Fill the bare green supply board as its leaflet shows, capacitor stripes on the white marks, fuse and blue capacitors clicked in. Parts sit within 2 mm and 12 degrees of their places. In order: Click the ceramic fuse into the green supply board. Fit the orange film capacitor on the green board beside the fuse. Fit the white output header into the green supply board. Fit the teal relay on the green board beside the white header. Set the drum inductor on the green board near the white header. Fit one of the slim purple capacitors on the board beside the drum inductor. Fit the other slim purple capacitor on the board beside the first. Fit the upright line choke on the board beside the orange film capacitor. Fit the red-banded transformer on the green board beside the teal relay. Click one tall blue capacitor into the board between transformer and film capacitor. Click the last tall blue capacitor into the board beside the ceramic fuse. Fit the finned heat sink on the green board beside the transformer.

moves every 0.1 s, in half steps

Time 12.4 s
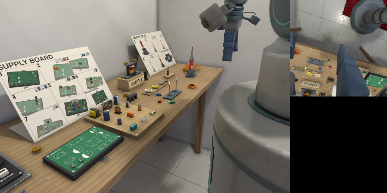C523 R576544435501600501446502416090e575405369

R501500495
B504500500
B514500500
B522500500
B521500500
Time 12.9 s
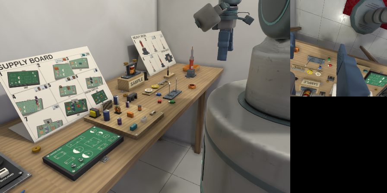C523 R570544439501600501446501416090e571405372

hold
hold
hold
hold
hold
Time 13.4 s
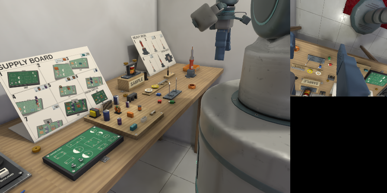C523 R569544439501600501446501416090e569405373

hold
hold
hold
R493498492
R479496489
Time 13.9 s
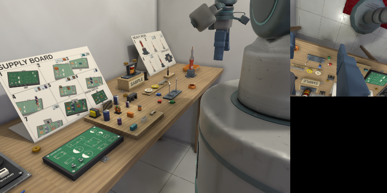C523 R568543439501600501446501416090e569405372

R454490481
R428484473
R403478463
R387474456
R379472451499502503500
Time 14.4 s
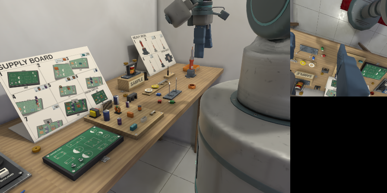C523 R545538431502600501446502416090e560401365

R378470450499502503500
R379470447
R379470447
R380470444
R382470443
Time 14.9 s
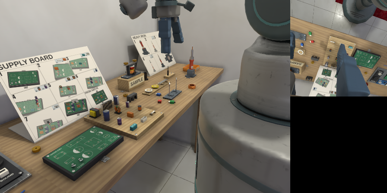C523 R513531419502600501445502417090e551398353

R383470442498502504500
R385472441
R397474445
R414476454
R444484469
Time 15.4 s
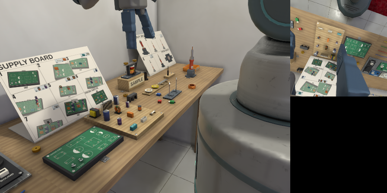C523 R487524406502600501444502417090e544397346

R471492483
R491498494
R499498498499500503500
hold
hold
hold
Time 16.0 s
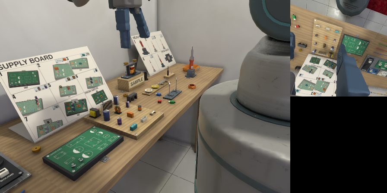C523 R484524405500600500444500417090e543397346

R503506498e446532546
R503518498e446544546
R503532498e446558546
R502544499e447566548
R502554499e444572550
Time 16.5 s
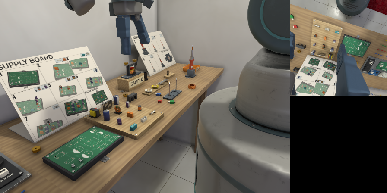C523 R484530405500600500444500417090e543403346

R503554498e444572550
R503548498e448570545
R503544498e450570544
R503544498e450570544
R503544498e450568544
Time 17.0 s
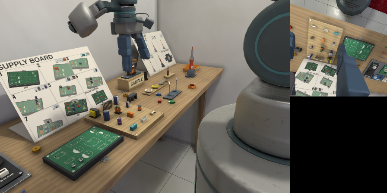C523 R484543405500600500444500417090e542415347

R502542499e450568544
R502542499e451568543
R503542498e451568543
R503542498e453566542
R503542498e451566543
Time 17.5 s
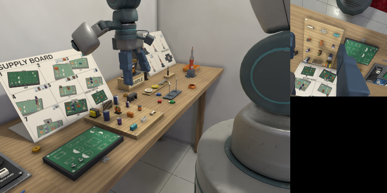C523 R484554405500600500444500417090e542426347

R502542499e451566543
R502534499e456564539
R502522499e459556536
hold
hold
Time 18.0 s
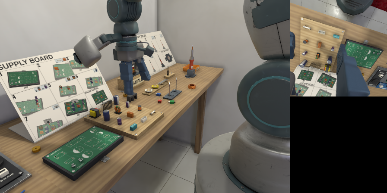C523 R484561405500600500444500417090e543435346

hold
R503502498
hold
R504498500
R505492501
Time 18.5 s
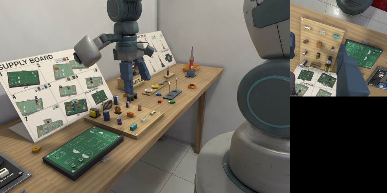C523 R484561405500600500444500417090e543435346

R511492510497500502500
R519508524494500506500
R530532542491500508500
R541560560488500507500
R548578572486502508460
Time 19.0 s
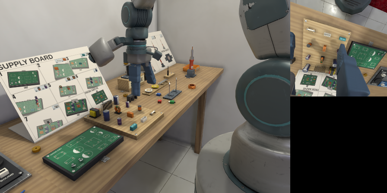C523 R491568415495600493444491417090e542437354

R553588576486502511460
R552588571486500511460
R543586560489500509460
R532578546492500507470
R520556525496500505500
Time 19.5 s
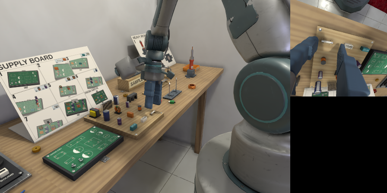C523 R501590431487597481445477420042e540450380

R511532510
R504514500
hold
hold
hold
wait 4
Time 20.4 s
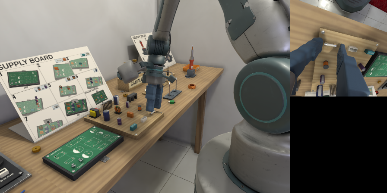C523 R502592431487597481445477420039e539453384

hold
R504500495
hold
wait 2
R502506499
R502514499
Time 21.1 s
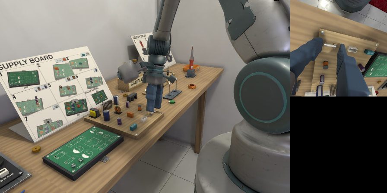C523 R502593431487597481445477420039e539453384

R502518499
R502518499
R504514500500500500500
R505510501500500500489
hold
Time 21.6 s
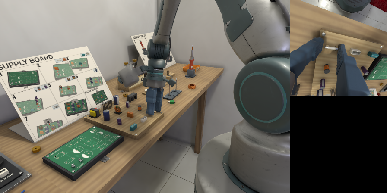C523 R502596432487597481445477420038e539455386

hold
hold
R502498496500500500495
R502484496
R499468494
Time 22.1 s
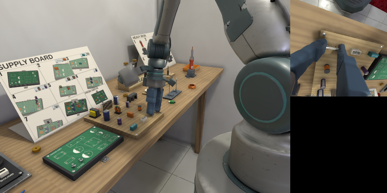C523 R502595432487597481445477420030e539454386

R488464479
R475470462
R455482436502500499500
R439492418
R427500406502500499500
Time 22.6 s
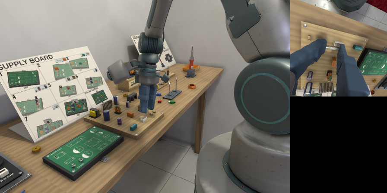C523 R493589420488598482445479420030e536448375

R425502403
R425500403503500501500
R426500400
R424500401501500502500
R424500401500500500500
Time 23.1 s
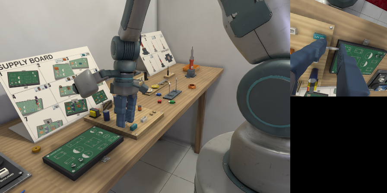C523 R474589396490598485444482419030e526445362

R424500401502500499500
R424500401
R424502401501500502500
R425504403500500500500
R432512410500500500500
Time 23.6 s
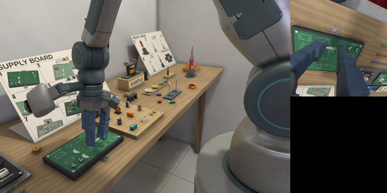C523 R454589372491599487444484419030e516446350

R442518423
R462518448501500502500
R479514473
R492508491
hold
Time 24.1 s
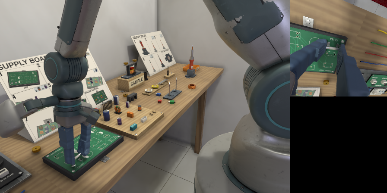C523 R444593360491599488444485418030e509449345

hold
hold
R503502498
R504502495
R506504494
R504508495
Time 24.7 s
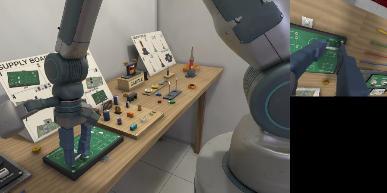C523 R444593360491599488444485418030e509449345

R503512498
R502512499
R502510499
R500510500
R500512500
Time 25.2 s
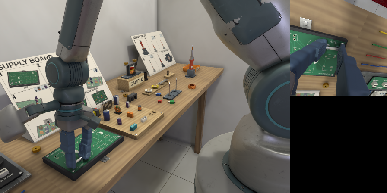C523 R445595360491599488444485418030e507450345

hold
R504502500
R502502499
hold
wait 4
R500500500498498501510
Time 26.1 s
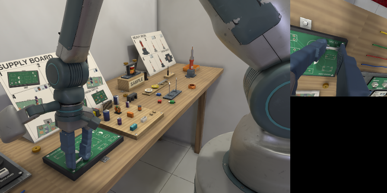C523 R445596360491599488444485418030e507450345

R500500500498498501506
hold
hold
R503500498
R502492496
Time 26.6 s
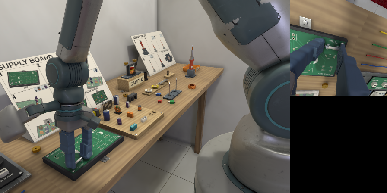C523 R445596360491599487445484418036e507450345

R501484497
R502480499
R507484503
R514492515
R519500524
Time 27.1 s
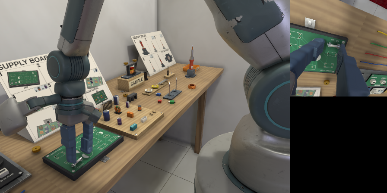C523 R446592361491599487445484418036e510448345

R516510518
R508516509
R502518499
R501518497
hold
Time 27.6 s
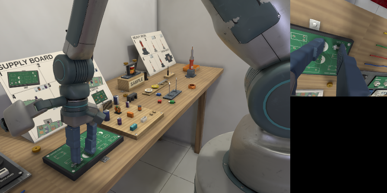C523 R447595364491599487445484418036e509449347

R502510496
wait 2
R502502496
R503494498
R510478508502492499500
R519464524502482499500
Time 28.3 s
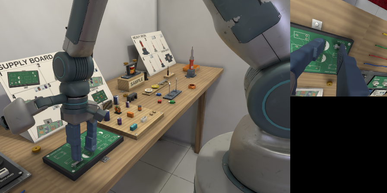C523 R448592365492599487448485416036e510449347

R533466550504464500500
R548478576504448500500
R557492594505436497500
R562498603506430499500
R564502606508428498500
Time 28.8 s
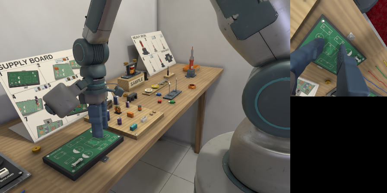C523 R461588386499599489496489401036e517447354

R564500606509426499500
R564502606509426499500
R564502606508426502500
R564502606508428502500
R561502605508428502500
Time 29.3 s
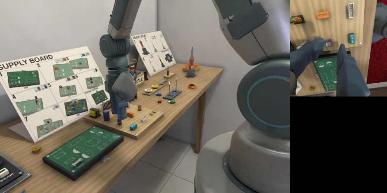C523 R476588413501600496557496418036e524448365

R555508595508436502500
R546512580507446503500
R531514551504464502500
R518512526503480501500
R506508510503492501500
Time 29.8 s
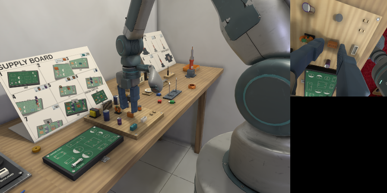C523 R485591428500600499582500443036e528451374

hold
hold
R502500496
R502502496
R501510497
R498520497
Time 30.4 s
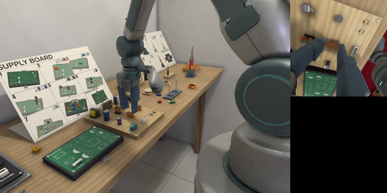C523 R485592429500600500582500443036e527451374

R498526497502500499500
R499528498
R500522500
R498514501500500500486
hold
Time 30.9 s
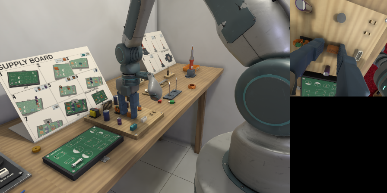C523 R484597429501600501582500443036e525454377

hold
hold
hold
R502500496499500503494
hold
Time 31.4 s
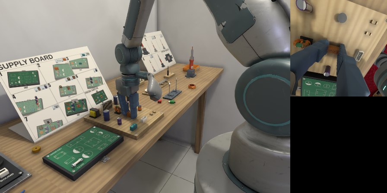C523 R484597429500600501582500443025e525454377

R502496499500500500500
R501488497
R497470490500504500500
R489456478500512500500
R470454455500530500500
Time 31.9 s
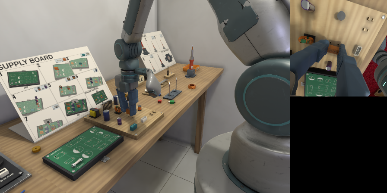C523 R483592427500600501580500440025e526451374

R452464428500548500500
R437478407500562500500
R431492394498570501500
R427498390498574501500
R427502390499574503500
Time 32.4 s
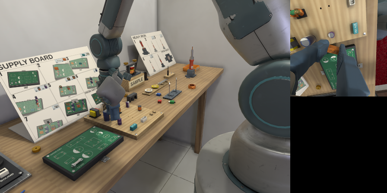C523 R469587408501600501543500410025e521447360

R427502390499574503500
R427504390499574503500
R427512390499574503500
R428524392499572503500
R432532399498568504500
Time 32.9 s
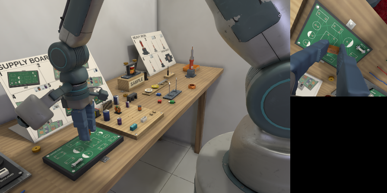C523 R450588380501600501479502402025e510449348

R440534412498560504500
R461528439498540501500
R479518466498522501500
R494508487
hold
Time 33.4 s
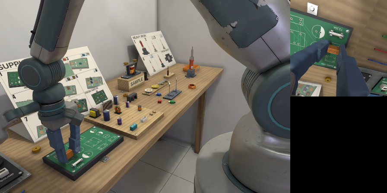C523 R438594364500600500444500417025e502453343

hold
hold
hold
R502504499
R503506498
R503510498
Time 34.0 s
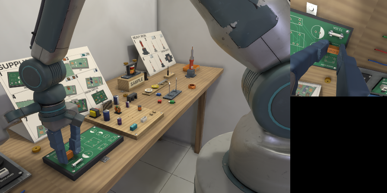C523 R438595364500600500444500417025e502453343

R503510498
R502510499
R502510499
R502508499
R504502500
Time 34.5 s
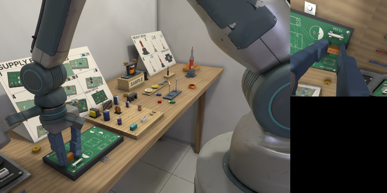C523 R438597364500600500444500417025e501454343

hold
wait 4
R502502499500500500510
R502500499502502499505
hold
R503486498501500502500
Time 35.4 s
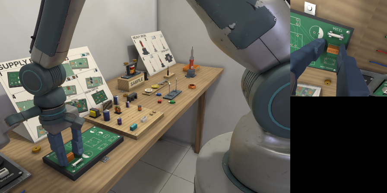C523 R438597364501600500443501418030e501454343

R502470496
R505458501
R512458509
R532470530
R554488551498500501500
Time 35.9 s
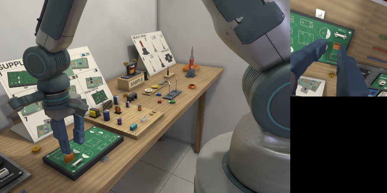C523 R442588368500600500444500417030e507449343

R574498572497500502500
R586500584495500503505
R590500588497500502500
R591500590497500502500
R591500590497500502500
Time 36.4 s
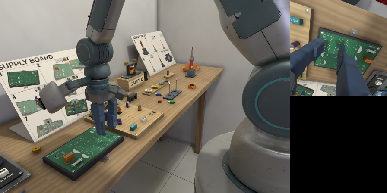C523 R464588389497600496444495417035e519445353

R591502590497502502500
R591502590497502502500
R591502590498500501500
R587510583498500501500
R578520575498500501500
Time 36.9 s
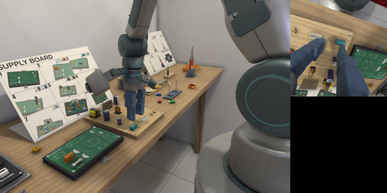C523 R486589411494600493444491418035e530445366

R556522555
R533516531499500498500
R515510510
hold
R503502498
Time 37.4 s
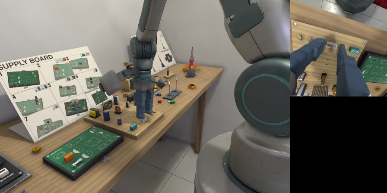C523 R492592418494600492444490418035e533448372

R502500499
hold
R502506499
R501514497
R501520497
R502522499
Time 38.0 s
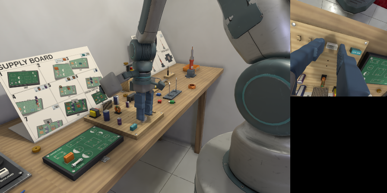C523 R492594418495600492444490418035e532449374

R504518500
R505512501501498502489
R504506500
hold
R502502499
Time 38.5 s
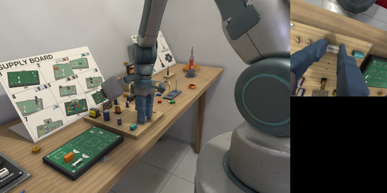C523 R493597418494600492444491417027e531450375

R502500499500500500494
R502488499
R501472497
R496458489
R487456478
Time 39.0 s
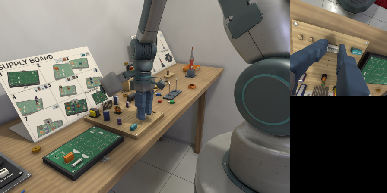C523 R492592418494600493444491417027e533448372

R464468456
R444488434498500501500
R428504415
R420510410
R423518411
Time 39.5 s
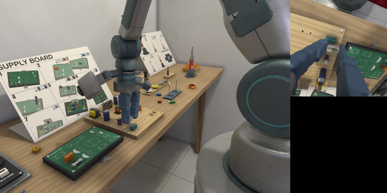C523 R478589402495600493444491418027e527445362

R432528418
R450528441
R472520465
R489510486
hold
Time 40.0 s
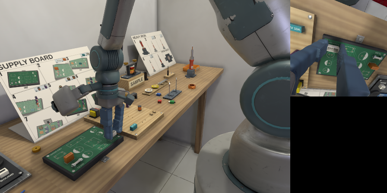C523 R466594389494600492444490418027e518448359

hold
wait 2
R503502498
R502504499
R503508501
R503510501
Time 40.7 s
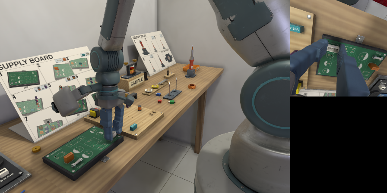C523 R466595389494599492444490418027e518448359

R502510499
R502510499
R501510497
hold
R503502498
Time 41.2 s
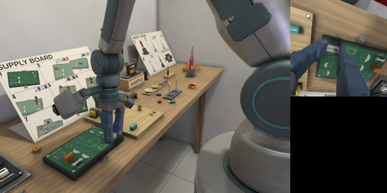C523 R466597390494600492444490418027e517449360

hold
hold
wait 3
R503502498500500500510
R501502497500500500505
hold
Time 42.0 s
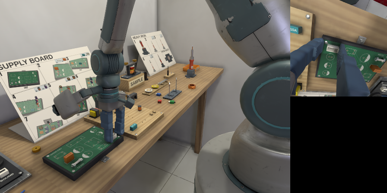C523 R466597389494600492444490418034e517449360

R502500499
R503498498
R503484498
R504468500
R521460515500500500500
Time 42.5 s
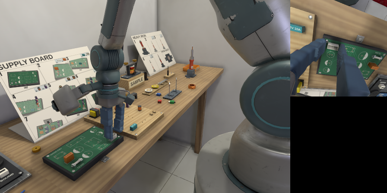C523 R467592390494600492444490418032e519447359

R544464534
R566484556502500499500
R578506563502500499504
R563518551
R540516532
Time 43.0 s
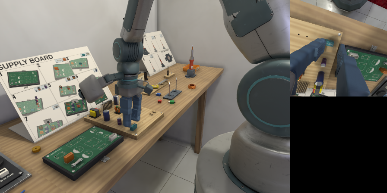C523 R482591402494600492444491418036e527445363

R517510513
R507504503502500499500
hold
R502500496502500499500
hold
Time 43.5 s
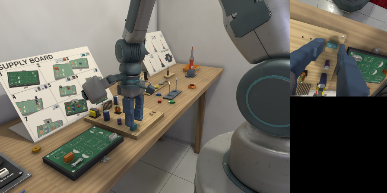C523 R483592404495600493444492418036e528446364

hold
hold
R501510497
R501518497
R501524497500502500500
R502524499
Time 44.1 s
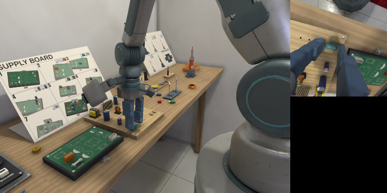C523 R483595403496600494444492418036e526447366

R503520501
R505512501500500500489
hold
R503502498
R502502499498500501493
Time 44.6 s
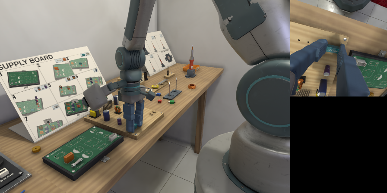C523 R483597404496600494443492418028e525448368

R502500499
R502496499
R501488497501496502500
R500472496501488502500
R498458492500474500500
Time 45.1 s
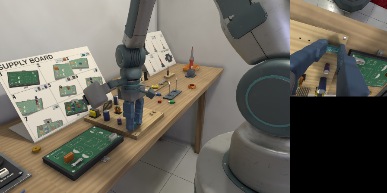C523 R483595404495600493446492416028e526447366

R492460486500452500500
R487472482500432500500
R483486480500418500500
R483494480498414501500
R483500480498414501500
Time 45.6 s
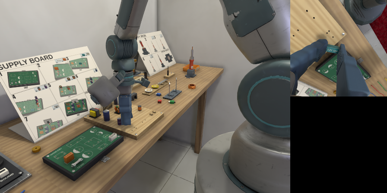C523 R479588400500600492503492400028e526445361

R485502479499414498500
R483500480500412500500
R483500480500414500500
R486500480500414500500
R486500480500414500500
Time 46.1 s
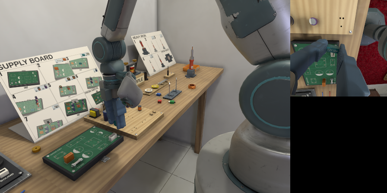C523 R475588395506600494572492431028e522445358

R484500482500412500500
R481500481500412500500
R481502481500414500500
R482500483500414500500
R484500482500414500500
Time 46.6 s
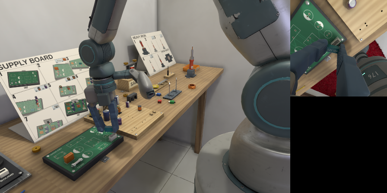C523 R470588391509600500600491503028e519446354

R484500482501412502500
R483506480501412502500
R481514481501414502500
R483524484502426499500
R487528487500440500500
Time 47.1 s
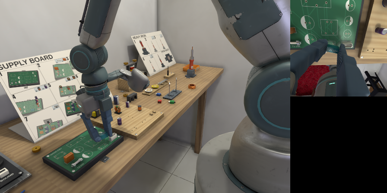C523 R465591386507600506570491570028e515446351

R493524492501462502500
R500514496501482502500
R502506499
R502502499
R502502499500500500500
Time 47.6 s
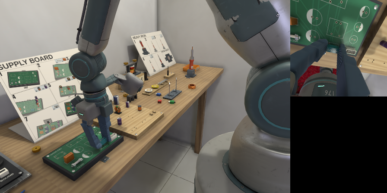C523 R463594385505600508556491582028e513448351

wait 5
R503500501
hold
hold
hold
R503502498
R502506499
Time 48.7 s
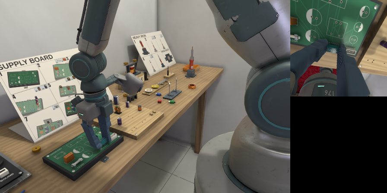C523 R463594385505600507556491582028e513448352

R502508499
R502510499
R503510498
R503512498
R503510501
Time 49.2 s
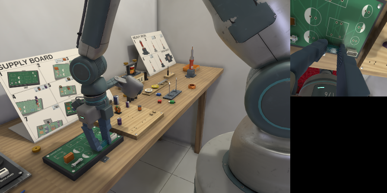C523 R463597385505600507556491582028e511449352

hold
R503502498
hold
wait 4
R503502501500498500510
R503502501500498500505
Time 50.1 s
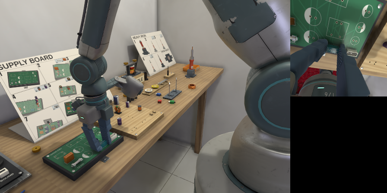C523 R463597385505600507556491582028e511449352

hold
R502500499
hold
hold
R503494501500502500500
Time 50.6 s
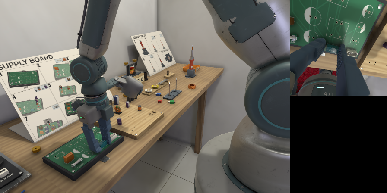C523 R463597385505600507556491583033e511449353

R504478502500504500500
R508462509501514502500
R513456522501534502500
R519464535498558501500
R523482547498576501500
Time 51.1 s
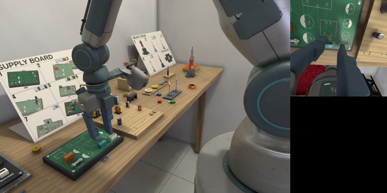C523 R465589390505600506573492568033e518446352

R528496553498586501492
R529502555498588501500
R529500555499590503500
R528500553499590503500
R528500553501588502500
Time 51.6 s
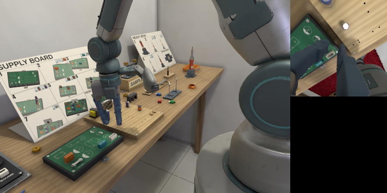C523 R472588404505600500600495495025e521447361

R526500554501588502500
R526500554501588502500
R527500556502590503500
R529502555503590501500
R527500556503588501500
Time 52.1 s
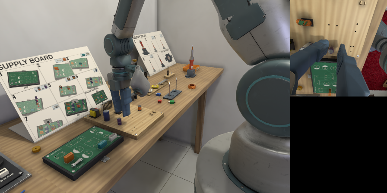C523 R479588418502600497566496425025e525449369

R526500554503588501500
R526500554504588502500
R528500553504590502500
R527500556504590500500
R526502554503586498500
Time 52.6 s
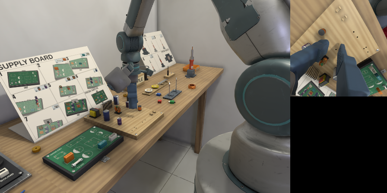C523 R485588433500600499491499400025e529451376

R524506551504580500500
R522508540503566501500
R516510526503544501500
R509510511502522499500
hold
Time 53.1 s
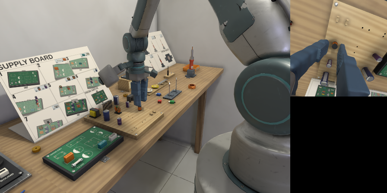C523 R489590442500600500444500417025e530454381

hold
hold
R501510497501500502500
R499522498
R501532497
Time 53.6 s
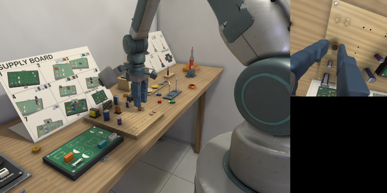C523 R489592443500600501444501417025e529455382

R502532499
R503524501
R504514502500500500487
R504506500
hold
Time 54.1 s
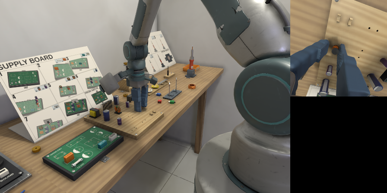C523 R490598443500600500444501417019e528458385

hold
R502500499500500500495
hold
R502498499
R502494496
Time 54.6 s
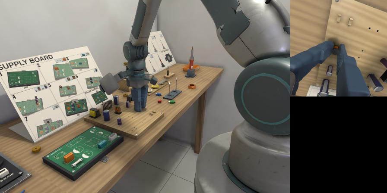C523 R490598443501600500444501417015e528458385

R501486495
R497472488
R488458477
R472454447
R455462417
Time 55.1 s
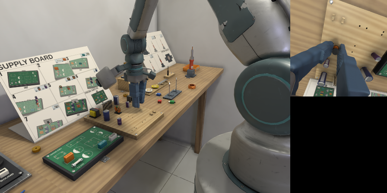C523 R487590438500600501444501417015e529453378

R441478395498500501500
R435492385
R432500380
R432504380498498504500
R436516387
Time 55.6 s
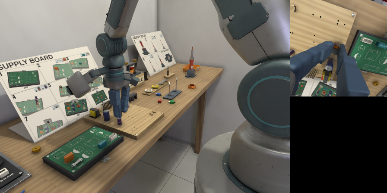C523 R470587410500600501444501417015e522447363

R445530400497500502500
R460538430
R479534461
R493520485
R500508496
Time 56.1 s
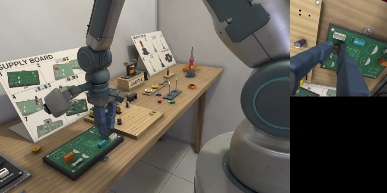C523 R461594395500600499444499417015e514450359

hold
hold
R503504498
R503506498
R502510496
R502510496
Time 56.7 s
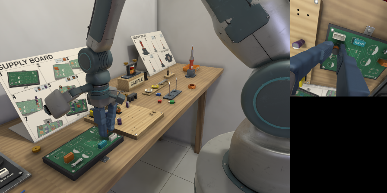C523 R461595395499600499444499417015e514451359

R503510498
R502510499
R502510499
R503502498
hold
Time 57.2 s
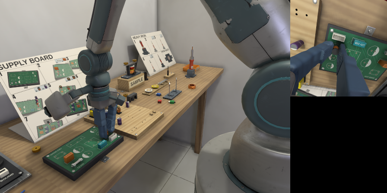C523 R461596395499600499444499417015e513451360

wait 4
R502502499
R502506499
R502510499
hold
R503502498
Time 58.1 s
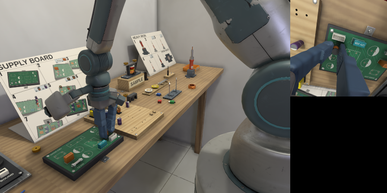C523 R461596395499600499444499417015e513451360

hold
hold
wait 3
R502498499
R502496499
R500496500
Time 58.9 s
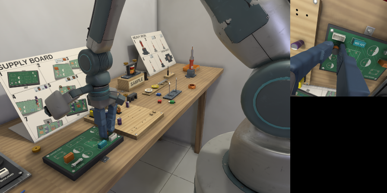C523 R461596395499600499444499417015e513451360

R498498501
hold
hold
hold
R503502498
R502506499
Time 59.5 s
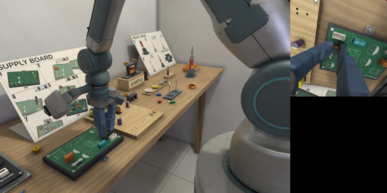C523 R461596395499600499444499417015e513451360

R502510499
R502510499
R502508499501500502500
hold
hold
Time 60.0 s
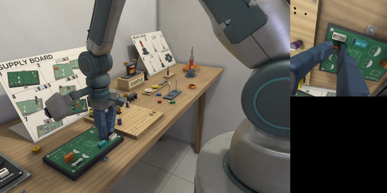C523 R461597395499600499444499417015e512452360

R502504499500500500510
R502502499500500500505
hold
hold
R502500499
R502486499
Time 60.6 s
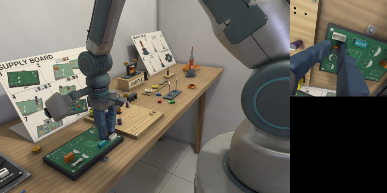C523 R460597395499600499444499417020e512452360

R502466499
R504444502500504500500
R507436515500510500500
R512454547500524500500
R519480577500538500500
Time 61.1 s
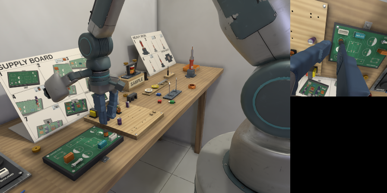C523 R462585401499600500435499424020e519446357

R525498604500550500500
R528502616500558500505
R531500621502560499500
R531500621502560499500
R531502621502560499500
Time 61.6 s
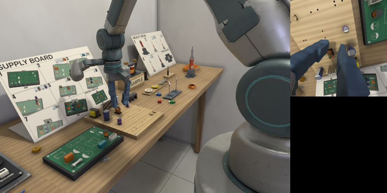C523 R469585431499600499406499466025e522452372

R530506620502560499500
R528514609503556498500
R524522593503548498500
R516522561502532499500
R510516532503516501500
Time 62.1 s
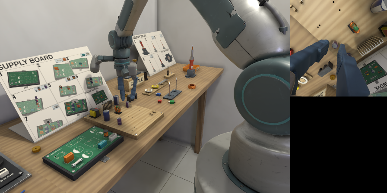C523 R475589455500600499400500506025e523462387

R503506510
hold
hold
hold
R501508497
R500516496
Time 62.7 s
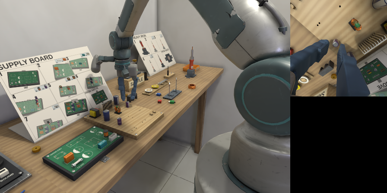C523 R475590456500600501400500507025e523463387

R500524496
R501526497
R503526498500500500500
R503522498
R505514497
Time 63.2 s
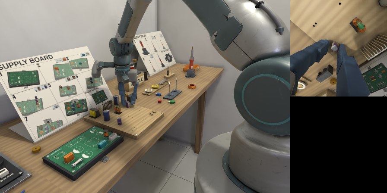C523 R474596456500600500400500507025e521466390

R505508497500500500487
R505504497
hold
R503500498500500500495
hold
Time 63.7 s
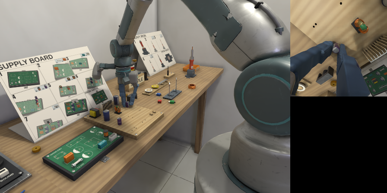C523 R475597455500600500400500507015e521467390

R501494497500500500495
R500486496
R498470489501494502500
R495456477500484500500
R486446450500462500500
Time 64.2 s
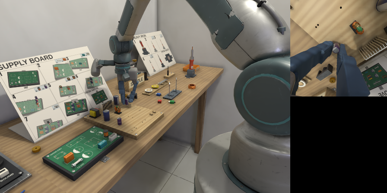C523 R475593454500600501400500505015e522463387

R474448422500440500500
R466464401498424501500
R463480392498416501500
R461494388498412501500
R461498388498412501500
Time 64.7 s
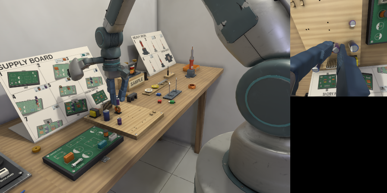C523 R466583430499600501420500440015e521453372

R461504388497412499500
R461510388496414500500
R464532393496420500500
R468550407497428499500
R478552436498450501500
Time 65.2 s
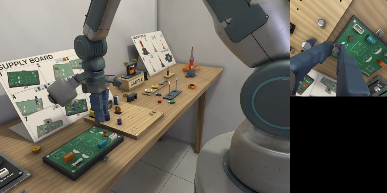C523 R456589404500600500480500402015e514451361

R490538464498472501500
R499518487
R501508495
R502502499
R502502499500500500500
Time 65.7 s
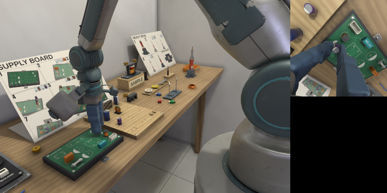C523 R454594399500600499493499400015e511453361

hold
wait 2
R502502499
R500506500
R500508500
R502510499
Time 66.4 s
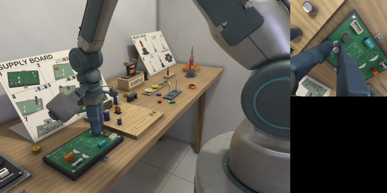C523 R453595399500600499493499400015e510454361

R503510498
R503510498
R502506499
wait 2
R502504499500500500510
R502500499500500500505
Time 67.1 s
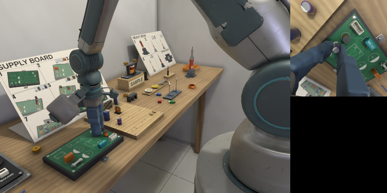C523 R454596399500600499493499400015e509454362

R502486499
R502466496
R508452498501496502500
R515450505500490500500
R537468527500474500500
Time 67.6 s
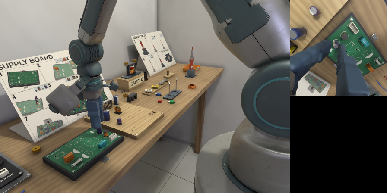C523 R455588399500600499496499400020e514450359

R562490549502456499500
R582506563502442499500
R584512566502438499505
R565514550502454499500
R538514528502474499500
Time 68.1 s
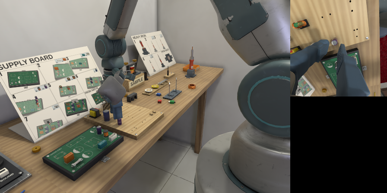C523 R472588413500600500539500408025e522448365

R515508510502490499500
hold
R502500496500500500500
hold
hold
hold
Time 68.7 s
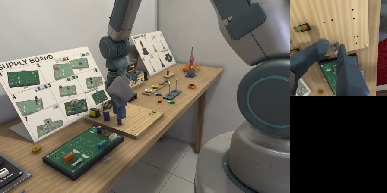C523 R474589415500600500543500410025e523449366

R502508499
R503516498
R503524498
R502526496
R501524497
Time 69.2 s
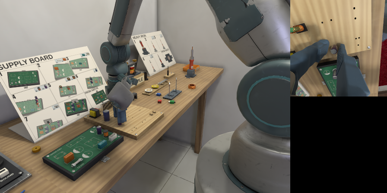C523 R474594415500600500543500410025e521451368

R502520499
R501516502
R499510503501500502487
hold
hold
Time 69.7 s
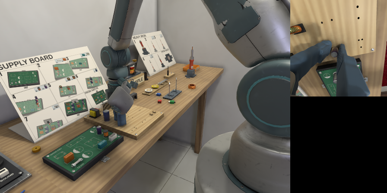C523 R474597415500600501543501410015e519453370

hold
R502500499500498500495
R502494499
R501486497500498500500
R495472496500488500500
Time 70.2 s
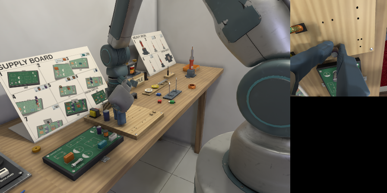C523 R473595415500600501545500411015e520452369

R487460494500472500500
R475460489500448500500
R463470485499428498500
R456484482499416498500
R454494481499410498500
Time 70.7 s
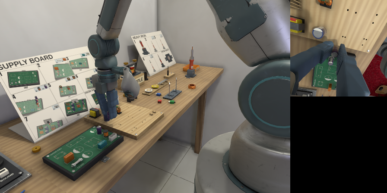C523 R465588412501600500586499449015e519450365

R455500483500410500500
R455500483500410500500
R455500483500410500500
R455502483500414500500
R463512485500428500500
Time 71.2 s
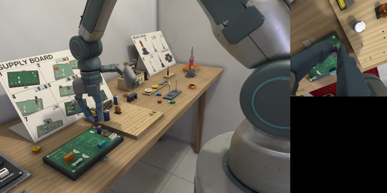C523 R452588408502600501597498525015e513453363

R475524489501446502500
R487530494501470502500
R496528498501488502500
R502520499
hold
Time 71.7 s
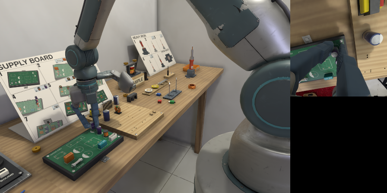C523 R450594407501600501590498544015e508456364

hold
hold
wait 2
R502504499
R503508498
R503510498
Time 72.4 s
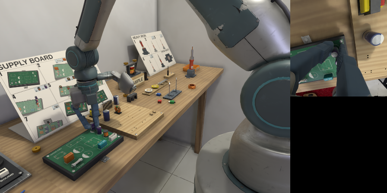C523 R450595407501600501590498544015e508457364

R502510499
R502510499
R502510499
hold
R502504499
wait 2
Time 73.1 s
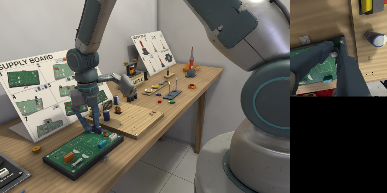C523 R450597407501600501590499543015e507458365

R502502499500500500510
R502498499500500500505
R504484500
R508464502500504500500
R517444516500516500500
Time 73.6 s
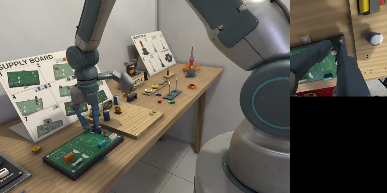C523 R450593408501600501590498543020e509456364

R527438533500534500500
R540456555500556500500
R552482571500574500520
R559500581498582501500
R560502583501584502500
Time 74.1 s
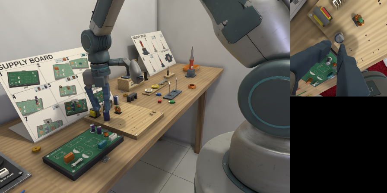C523 R460585422501600500600499493020e518453369

R557506575501578502500
R551510565501568502500
R534512545500546500500
R519510524502524499500
R508508505502508499500
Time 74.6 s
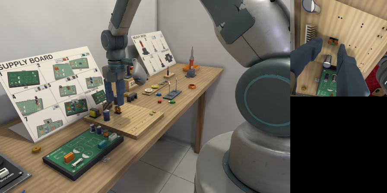C523 R471587437500600500583500445040e522455377

hold
hold
hold
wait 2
R501498497
hold
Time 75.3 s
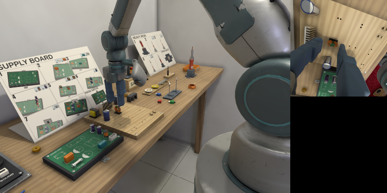C523 R471587437500600500583500444040e522455377

R501500497
hold
hold
R502508499
R502520499
R502530499
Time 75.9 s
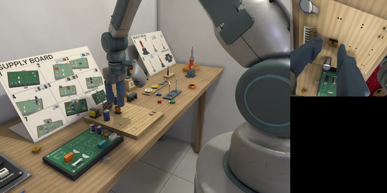C523 R471589437500600500583500444040e521456378

R503534498
R503534498
R502530499
R499520498
R499512498500500500485
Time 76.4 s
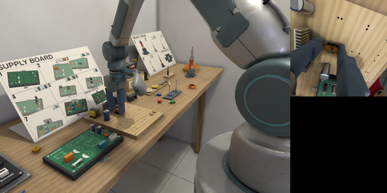C523 R471597437500600500583500444040e519460381

hold
R500502500
R500500500501500502493
R501496497
R502482496
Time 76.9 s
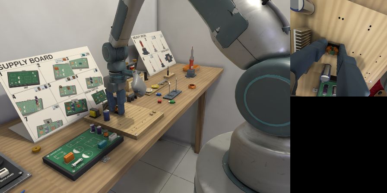C523 R471597438500600500583500444029e518461381

R500462496500502500500
R493436485500508500500
R486418469500518500500
R468424440500538500500
R451446415500554500500
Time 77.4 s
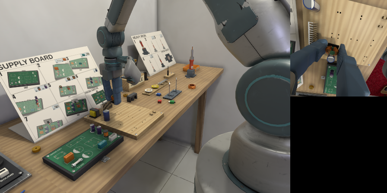C523 R468583434500600501577501437029e522452372

R439474399499564498500
R435492392498568501500
R436504389498572501500
R436512389498572501500
R436526389498572501500
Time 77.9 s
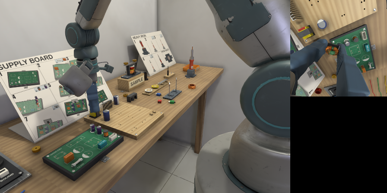C523 R450579405501600501522501402029e515449358

R436540389499572503500
R435550388499572503500
R434552390499570503500
R439550399499564503500
R450542413499556503500
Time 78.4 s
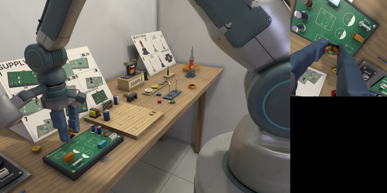C523 R433590378501600501461501408029e502455349

R467528441499538503500
R483516468499522503500
R496508489
hold
hold
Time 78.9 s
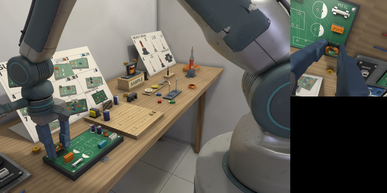C523 R428594370500600500444500417029e498457345

hold
R502502499
R503506498
R503508498
R504510500
R503510501
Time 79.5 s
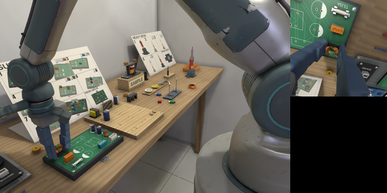C523 R428596370500600500444500417029e497458346

R503510501
R504500500
hold
hold
hold
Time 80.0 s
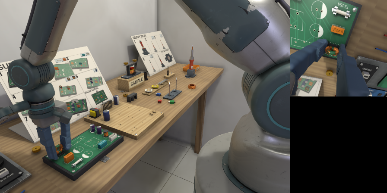C523 R429596370500600500444500417029e497458346

hold
R502500499
R500502500
R500506500
R502508499
R503508498
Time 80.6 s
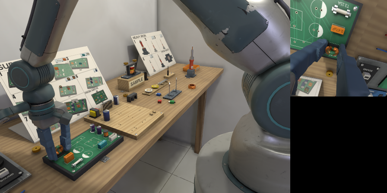C523 R428597370500600500444500417029e496459346

hold
hold
R503502498500500500510
R503502498500500500506
hold
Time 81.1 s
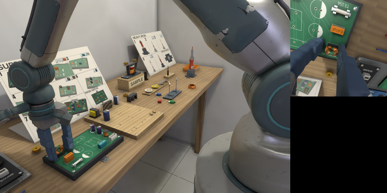C523 R428597370500600500444500417039e496459346

hold
R502494499
R502478499
R502460499
R503446501500498500500
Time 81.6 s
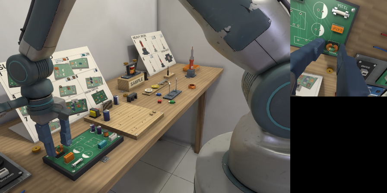C523 R428592370500600500444500417035e498457345

R506446510500492500500
R513466534500476500500
R523488561500458500500
R531500586500440500500
R539502603500428500514
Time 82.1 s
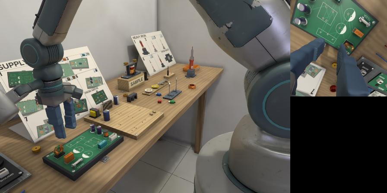C523 R433586384500600500476500403035e504453349

R541500611500422500500
R540500613500420500500
R539500612502420499500
R541500611502420499500
R541500611502420499500
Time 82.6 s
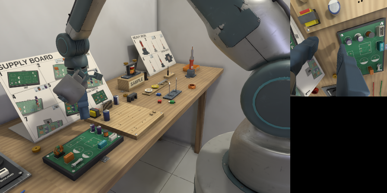C523 R443586413500600500545500411049e508456363

R540500609502422499500
R536506598502430499500
R529510578502444499500
R519512547502464499500
R509510523503482501500
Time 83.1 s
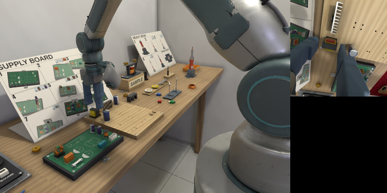C523 R450588433500600499582500442049e511461375

R503504505503492501500
hold
hold
hold
R501510497
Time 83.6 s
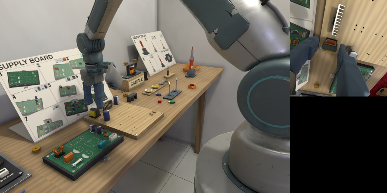C523 R450588433500600500583500444049e511461376

R501518497
R501526497
R501526497
R499522498
R497514499502500499487
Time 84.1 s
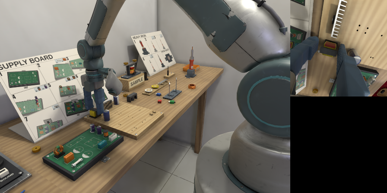C523 R450594433500600500583500444049e509464377

hold
hold
R502498499
R502500499501500502493
hold
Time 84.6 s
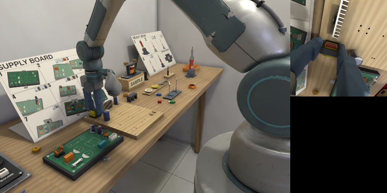C523 R449594433500600501583500444039e508465377

R503496498
R502482499
R502464496500502500500
R501448483500514500500
R503444466500528500500
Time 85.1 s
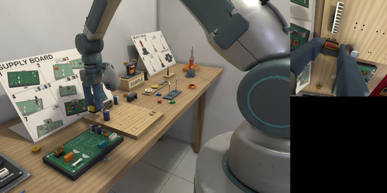C523 R449587432500600501579501439039e511461375

R503460440500552500500
R504484418498572501500
R504498402498584501500
R504500397498588501500
R506500394498592501500
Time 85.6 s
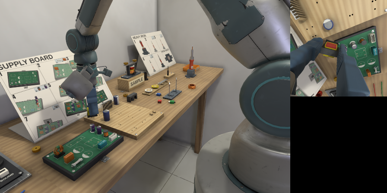C523 R450583410500600501523501403039e513452363

R505500396498592501500
R505500396498590501500
R506504401498588501500
R506522417498574501500
R503536440501554502500
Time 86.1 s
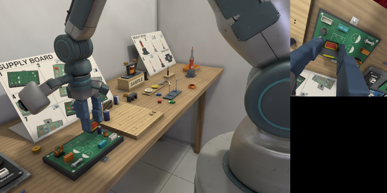C523 R451586386500600500452501412039e514447352

R503542466500530500500
R502532485500512500500
R503518498
hold
hold
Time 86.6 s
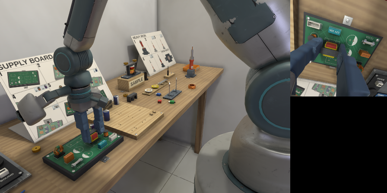C523 R450592383500600500444501417039e510450352

hold
R502500499
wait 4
R504500500
hold
hold
hold
R503500501
hold
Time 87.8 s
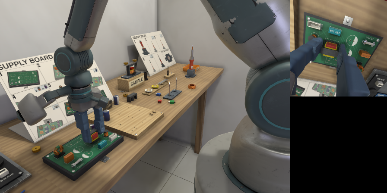C523 R451592383500600500444501417039e510450352

R503504501
R503508501
R503510501
R503510498
R503500498
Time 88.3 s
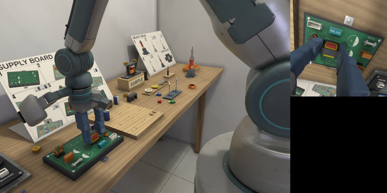C523 R451593384500600501444501417039e509450352

hold
hold
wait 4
R502496499
hold
hold
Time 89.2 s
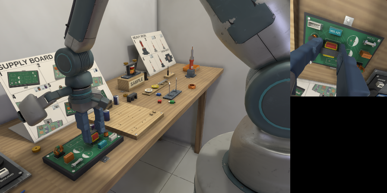C523 R451592383501600500444501417039e510450352

R501500497
hold
hold
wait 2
R503502501
R502506499
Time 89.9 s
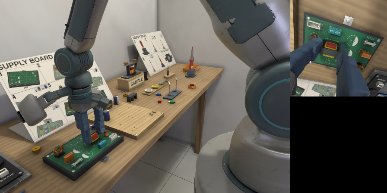C523 R451592383500600500444501417039e510450352

R502510499
R502510499
R503508498
R503500498
hold
hold
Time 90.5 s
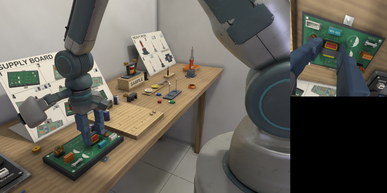C523 R451594383500600500444501417039e509451352

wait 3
R503502501500500500510
R503502501500500500504
hold
R501488497
R501472497
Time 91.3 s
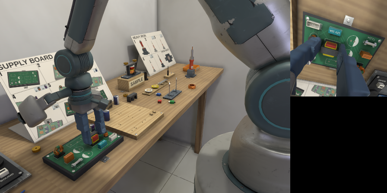C523 R450592383501600500444501417043e509451352

R502458503499508503500
R505454516499520503500
R507466538500540500500
R506484560500560500500
R508500575500574500500
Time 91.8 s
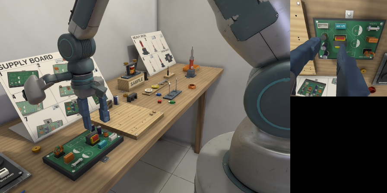C523 R451585392500600500420500440043e515448353

R511502580500582500491
R512500582502584499500
R510500583503584501500
R510500583503584501500
R510500583503584501500
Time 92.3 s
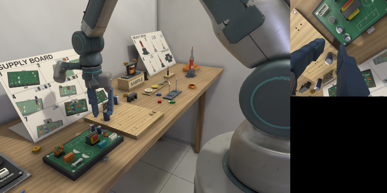C523 R454585414500600500401500511034e515452364

R510500578503580501500
R509500569503572501500
R508502551502552499500
R504506530502530499500
R502508511503512501500
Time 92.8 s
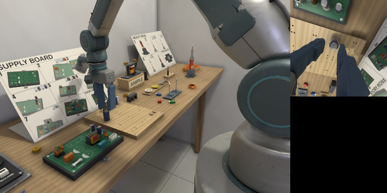C523 R455586428500600500417500556034e515456372

hold
R502500496
R501498497500500500500
R502500499
hold
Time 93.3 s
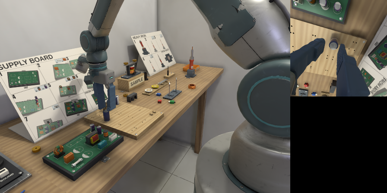C523 R455586428500600501418500557034e515456372

R501506497
R499514498
R499524498
R501532497
R501530497
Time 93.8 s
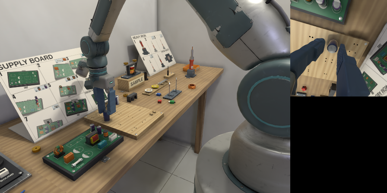C523 R455591428500600501418500557034e513459373

R503526498
R503520498
R507514496500500500483
hold
hold
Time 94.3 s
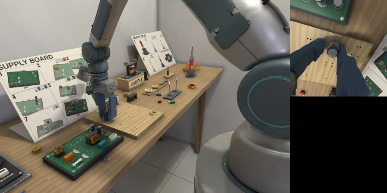C523 R455595428500600501418500557026e511461375

hold
hold
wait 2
R502496496500498500490
R502492496
R500476493500492500500
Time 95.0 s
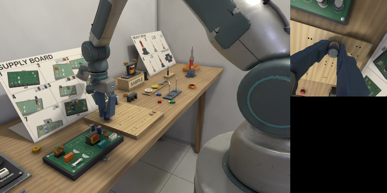C523 R455594427500600501417500556023e512460375

R499458487500480500500
R498446473500456500500
R495446461498434501500
R493460453498420501500
R491476450498414501500
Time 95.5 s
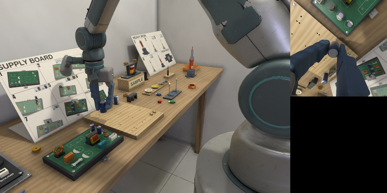C523 R454582419500600501400500508023e515453367

R492490449498412501500
R492496449498410501500
R492498449498410501500
R492500449500410500500
R492500449500412500500
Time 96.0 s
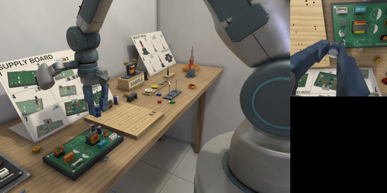C523 R451581406499600501426500433023e516450360

R492500449498412501500
R492500449497412499500
R494500448499410498500
R492500449500410500500
R492500449498410501500
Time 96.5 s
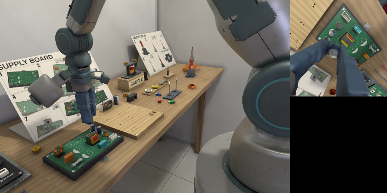C523 R448581393500600500496500400023e515448354

R492500449497412499500
R492500449499412498500
R492502449500412500500
R493506450500412500500
R495524456500424500500
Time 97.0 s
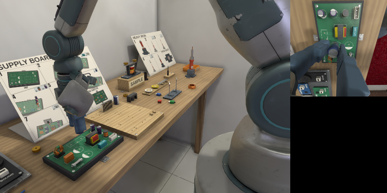C523 R446582381500600500568500427023e514447348

R496548467500442500500
R499554479500464500500
R501540490
R502520496500496500500
R503508501
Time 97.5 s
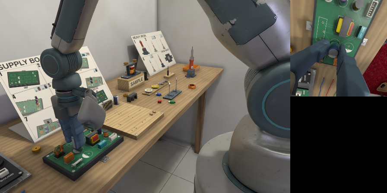C523 R445592377501600500583499444023e507451349

hold
hold
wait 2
R502504499
R502508499
R502510499
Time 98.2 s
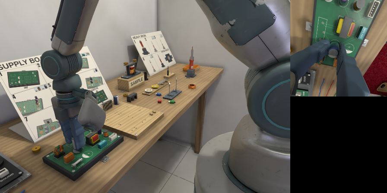C523 R445593377501600500583499444023e507451349

R502508499
R503506498
R502506499
R503504501
R504502500
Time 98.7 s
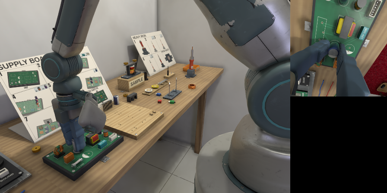C523 R445594377501600500583499444023e506452349

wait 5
R502502499500500500500
R502506499
R503510501
R503514501
R503516501
hold
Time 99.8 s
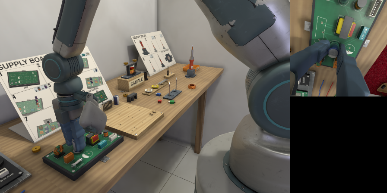C523 R445594377500600500583500444023e506452350

hold
R503506501
R503500501
R503496501
R503494501
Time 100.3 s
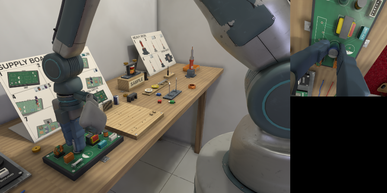C523 R445594377500600500583500444023e506452349

hold
hold
R506500499500500500500
hold
hold
hold
R504500500500500500500
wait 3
R504502500500500500510
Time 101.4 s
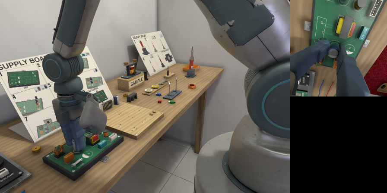C523 R445594377500600500583500444023e506452349

R506502499500500500506
hold
hold
R502494499
R502476499
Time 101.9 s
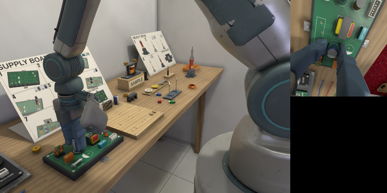C523 R445594377500600500583500444029e506452349

R502458499499502498500
R504446502499504498500
R504450511500510500500
R508468537500528500500
R510488564500550500500
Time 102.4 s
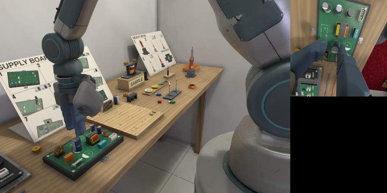C523 R446583382500600500574499433029e513447348

R514502589500570500500
R518502604500582500505
R521500611500588500500
R522500613503588501500
R521500611503588501500
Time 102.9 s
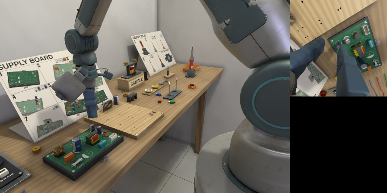C523 R451583409500600499509499400034e514451361

R519500610503588501500
R521500611503586501500
R521500611502586499500
R519500612502586499500
R518500611503588501500
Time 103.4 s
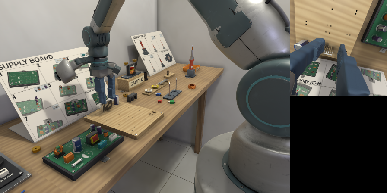C523 R455583439500600499436499423034e515459376

R519500610503588501500
R519500605503584501500
R518506592502574499500
R513510572502558499500
R509512541503534501500
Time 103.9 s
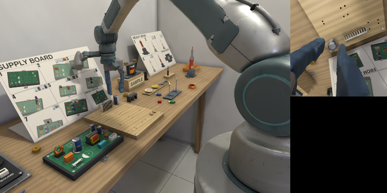C523 R459585462500600499402500478034e516470390

R503510517503514501500
R503504501503504501500
hold
hold
hold
R501510497
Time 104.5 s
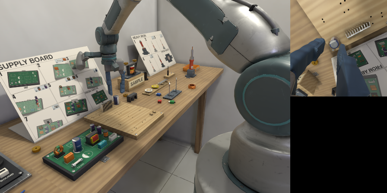C523 R460585464500600500402500481034e516471391

R499518498
R501528497
R501530497
R502532496
R502526499
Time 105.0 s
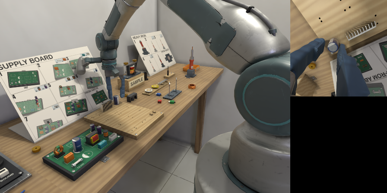C523 R459592464500600500402500481034e514475393

R503518498
R506510499503500501482
hold
hold
hold
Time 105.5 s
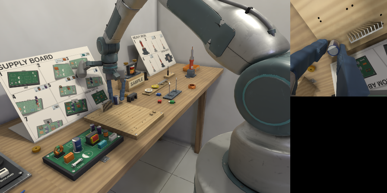C523 R460595464500600501402500481024e514475393

hold
hold
R503496498
R503482498500500500490
R503464493
R500438481500508500500
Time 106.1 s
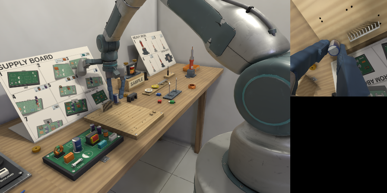C523 R460591464500600501402500481023e515473392

R498426462500518500500
R497442429500534500500
R495474398497550499500
R490494380497560499500
R489498373500564500500
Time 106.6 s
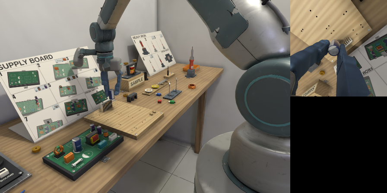C523 R458580445500600501401500516023e517460379

R490500371500564500500
R490500368498566501500
R491500370498566501500
R491500370498566501500
R491500370497566499500
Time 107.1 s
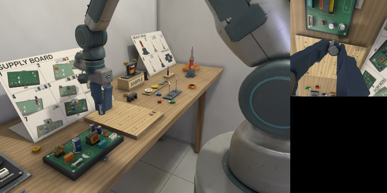C523 R456580415499600502423498563023e518449361

R491502370497566499500
R491506372500564500500
R492514379500562500500
R494536401498550501500
R494556429497536499500
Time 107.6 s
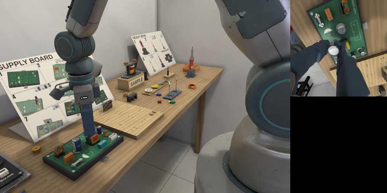C523 R452584381499600502472498596023e516445348

R498554462497520499500
R501538486
R502516496
R503506498
hold
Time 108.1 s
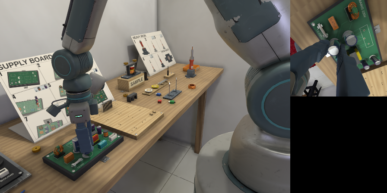C523 R452592376500600501481499598023e511448348

R503500501
hold
hold
hold
R502502499
R502504499500502500500
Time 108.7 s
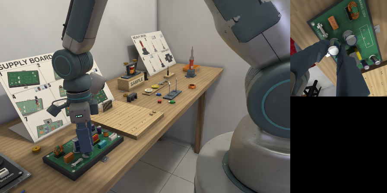C523 R452592376500600501481499598023e511448348

R503508501
R503508501
R503508498
R503508498
hold
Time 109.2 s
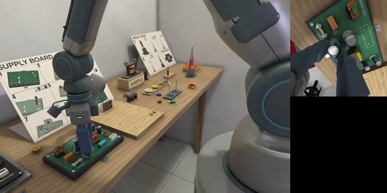C523 R452593377500600501481499598023e510449349

R503502498
hold
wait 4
R503498498
R503496498
hold
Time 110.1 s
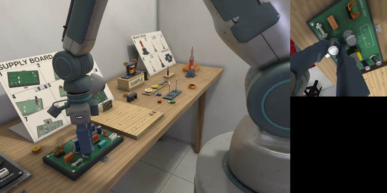C523 R452593376500600501481499598023e510449348

R503498498
hold
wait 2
R502502499
R502506499
R502508499
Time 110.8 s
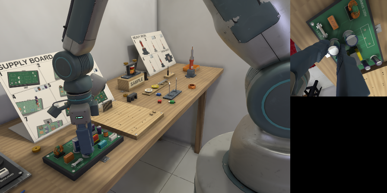C523 R452593376500600501481499598023e510449348

R503508498
hold
R502502499
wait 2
R502506499
R502510499
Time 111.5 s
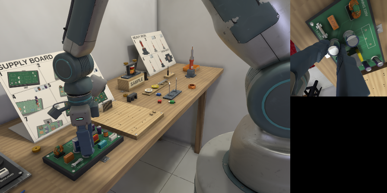C523 R452594376500600501481499598023e509449349

R502514499
R502516499
hold
hold
R502506499
R502500499
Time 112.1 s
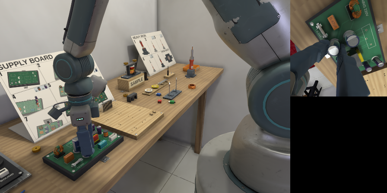C523 R452594376500600500481500598023e509450349

R502496499
R502494499
hold
hold
R505500497
hold
R505500497500500500500
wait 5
R503502498500500500510
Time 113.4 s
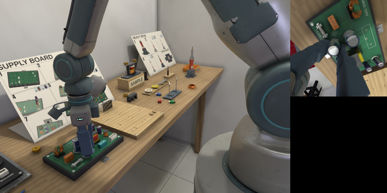C523 R452594376500600501481499598023e509449349

R503502498500500500506
hold
hold
R503496498
R503478501
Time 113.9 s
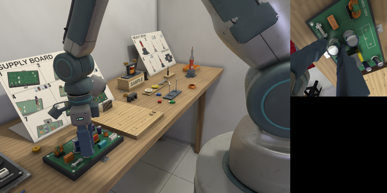C523 R452594376500600500482499598029e510449349

R502460503
R503450517501504502500
R505456535501510502500
R506474569500520500500
R510492597499528498500
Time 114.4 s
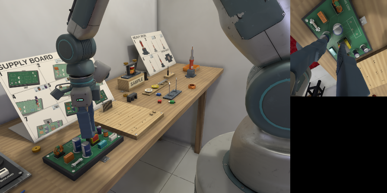C523 R453584386499600501491499600029e516446349

R512502617500534500500
R513500623502536499540
R514500624502536499500
R512500624502536499500
R512500624501536502500
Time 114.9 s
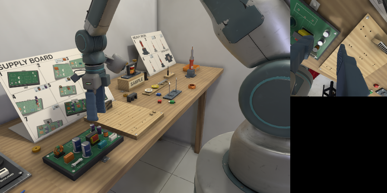C523 R456584418500600500523500597069e516452365

R513500626503536501500
R514500624503536501500
R512500621502534499500
R511504610500532500500
R509508593503526501500
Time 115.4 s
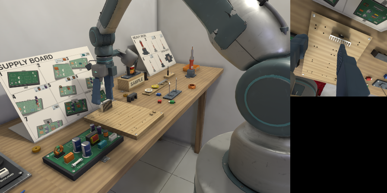C523 R458585449500600499551500586069e516463381

R508510560503518501500
R506508529503510501500
R502506508
hold
hold
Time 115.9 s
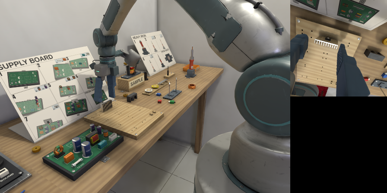C523 R459586455500600501556500583069e516467386

hold
R501508497
R501518497
R501530497
R501534497
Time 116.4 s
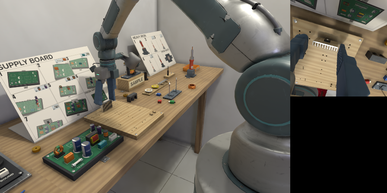C523 R459590455500600501556499583069e515469387

R501534497
R502528496
R500518496
R499510494500500500487
hold
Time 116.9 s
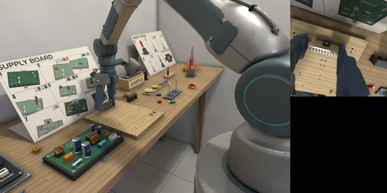C523 R459596455500600501556499583069e513472389

R502502496
hold
hold
hold
R501500497500498500492
R501496497
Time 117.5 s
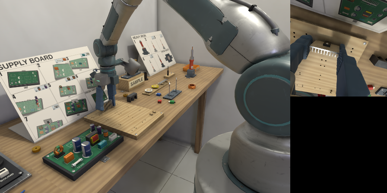C523 R459596455500600501556499583061e513472389

R501486497
R501468495501498502500
R501454490501492502500
R494450475500472500500
R487456459499450498500
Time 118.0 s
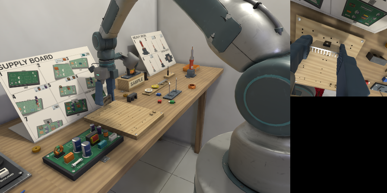C523 R458588453499600501548499587061e515467386

R481472441500430500500
R478488432500418500500
R477498427500412500500
R474500427498410501500
R474500427498410501500
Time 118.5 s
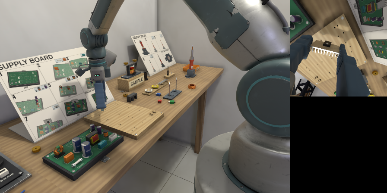C523 R452584437500600501479499598061e513460376

R477498427498410501500
R477498427498412501500
R477500427498412501500
R477500427498412501500
R477500427500410500500
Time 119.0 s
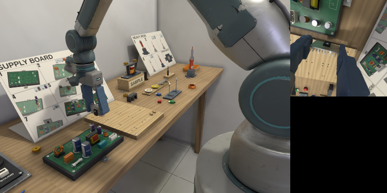C523 R445584419500600500415500552061e510457367

R477500427500410500500
R475500428498412501500
R478500429498412501500
R478500429498412501500
R478500429498410501500
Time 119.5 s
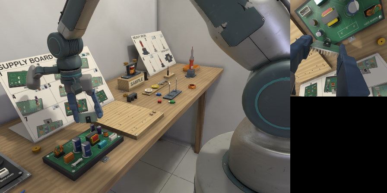C523 R439584401500600501403500475061e508454358

R476504430498412501500
R479520434499418498500
R481538441499428498500
R487542459500450500500
R495532477498472501500
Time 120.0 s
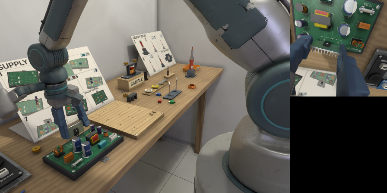C523 R433591385501600501440501420061e502456352

R501516490498488501500
hold
hold
R503500501
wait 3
R503502498
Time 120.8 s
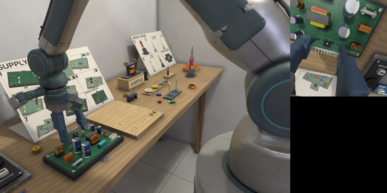C523 R433593384500600500444500417061e501457353

R504502500501502502500
R504504500
R504506500
R503510498
R502510499
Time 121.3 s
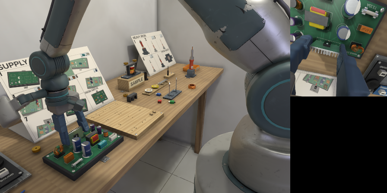C523 R433594384500600500443500418061e500457353

R502510499
R502510499
hold
hold
R503502498
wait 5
R503500498500500500510
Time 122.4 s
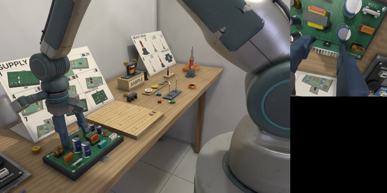C523 R433595384500600500443500418061e500458353

R502500499500500500505
hold
hold
hold
hold
R503490498
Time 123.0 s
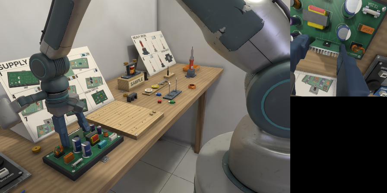C523 R433595384500600500443500417066e500458353

R503474498
R502448496
R501424497
R508410498
R521408497
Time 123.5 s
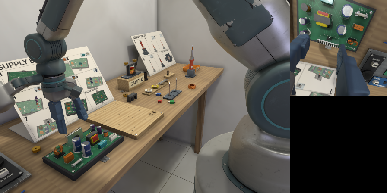C523 R433581384499600501443500418066e507451350

R537420496
R550436493
R550462493499500498524
R537488496
R521504499
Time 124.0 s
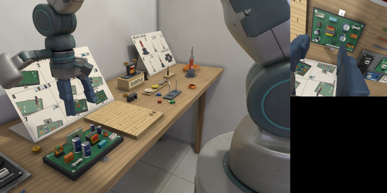C523 R443567383499600500444500417066e520443345

R509504499
hold
hold
hold
hold
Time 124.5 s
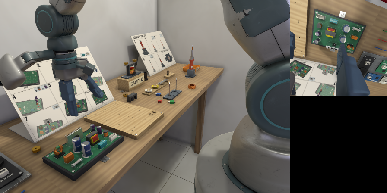C523 R444568383500600500444500417090e520443345

hold
hold
hold
hold
hold
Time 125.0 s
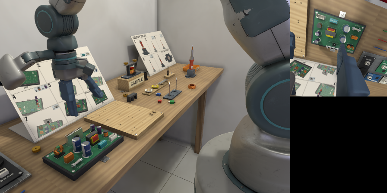C523 R444568383500600500444500417090e520443345

done
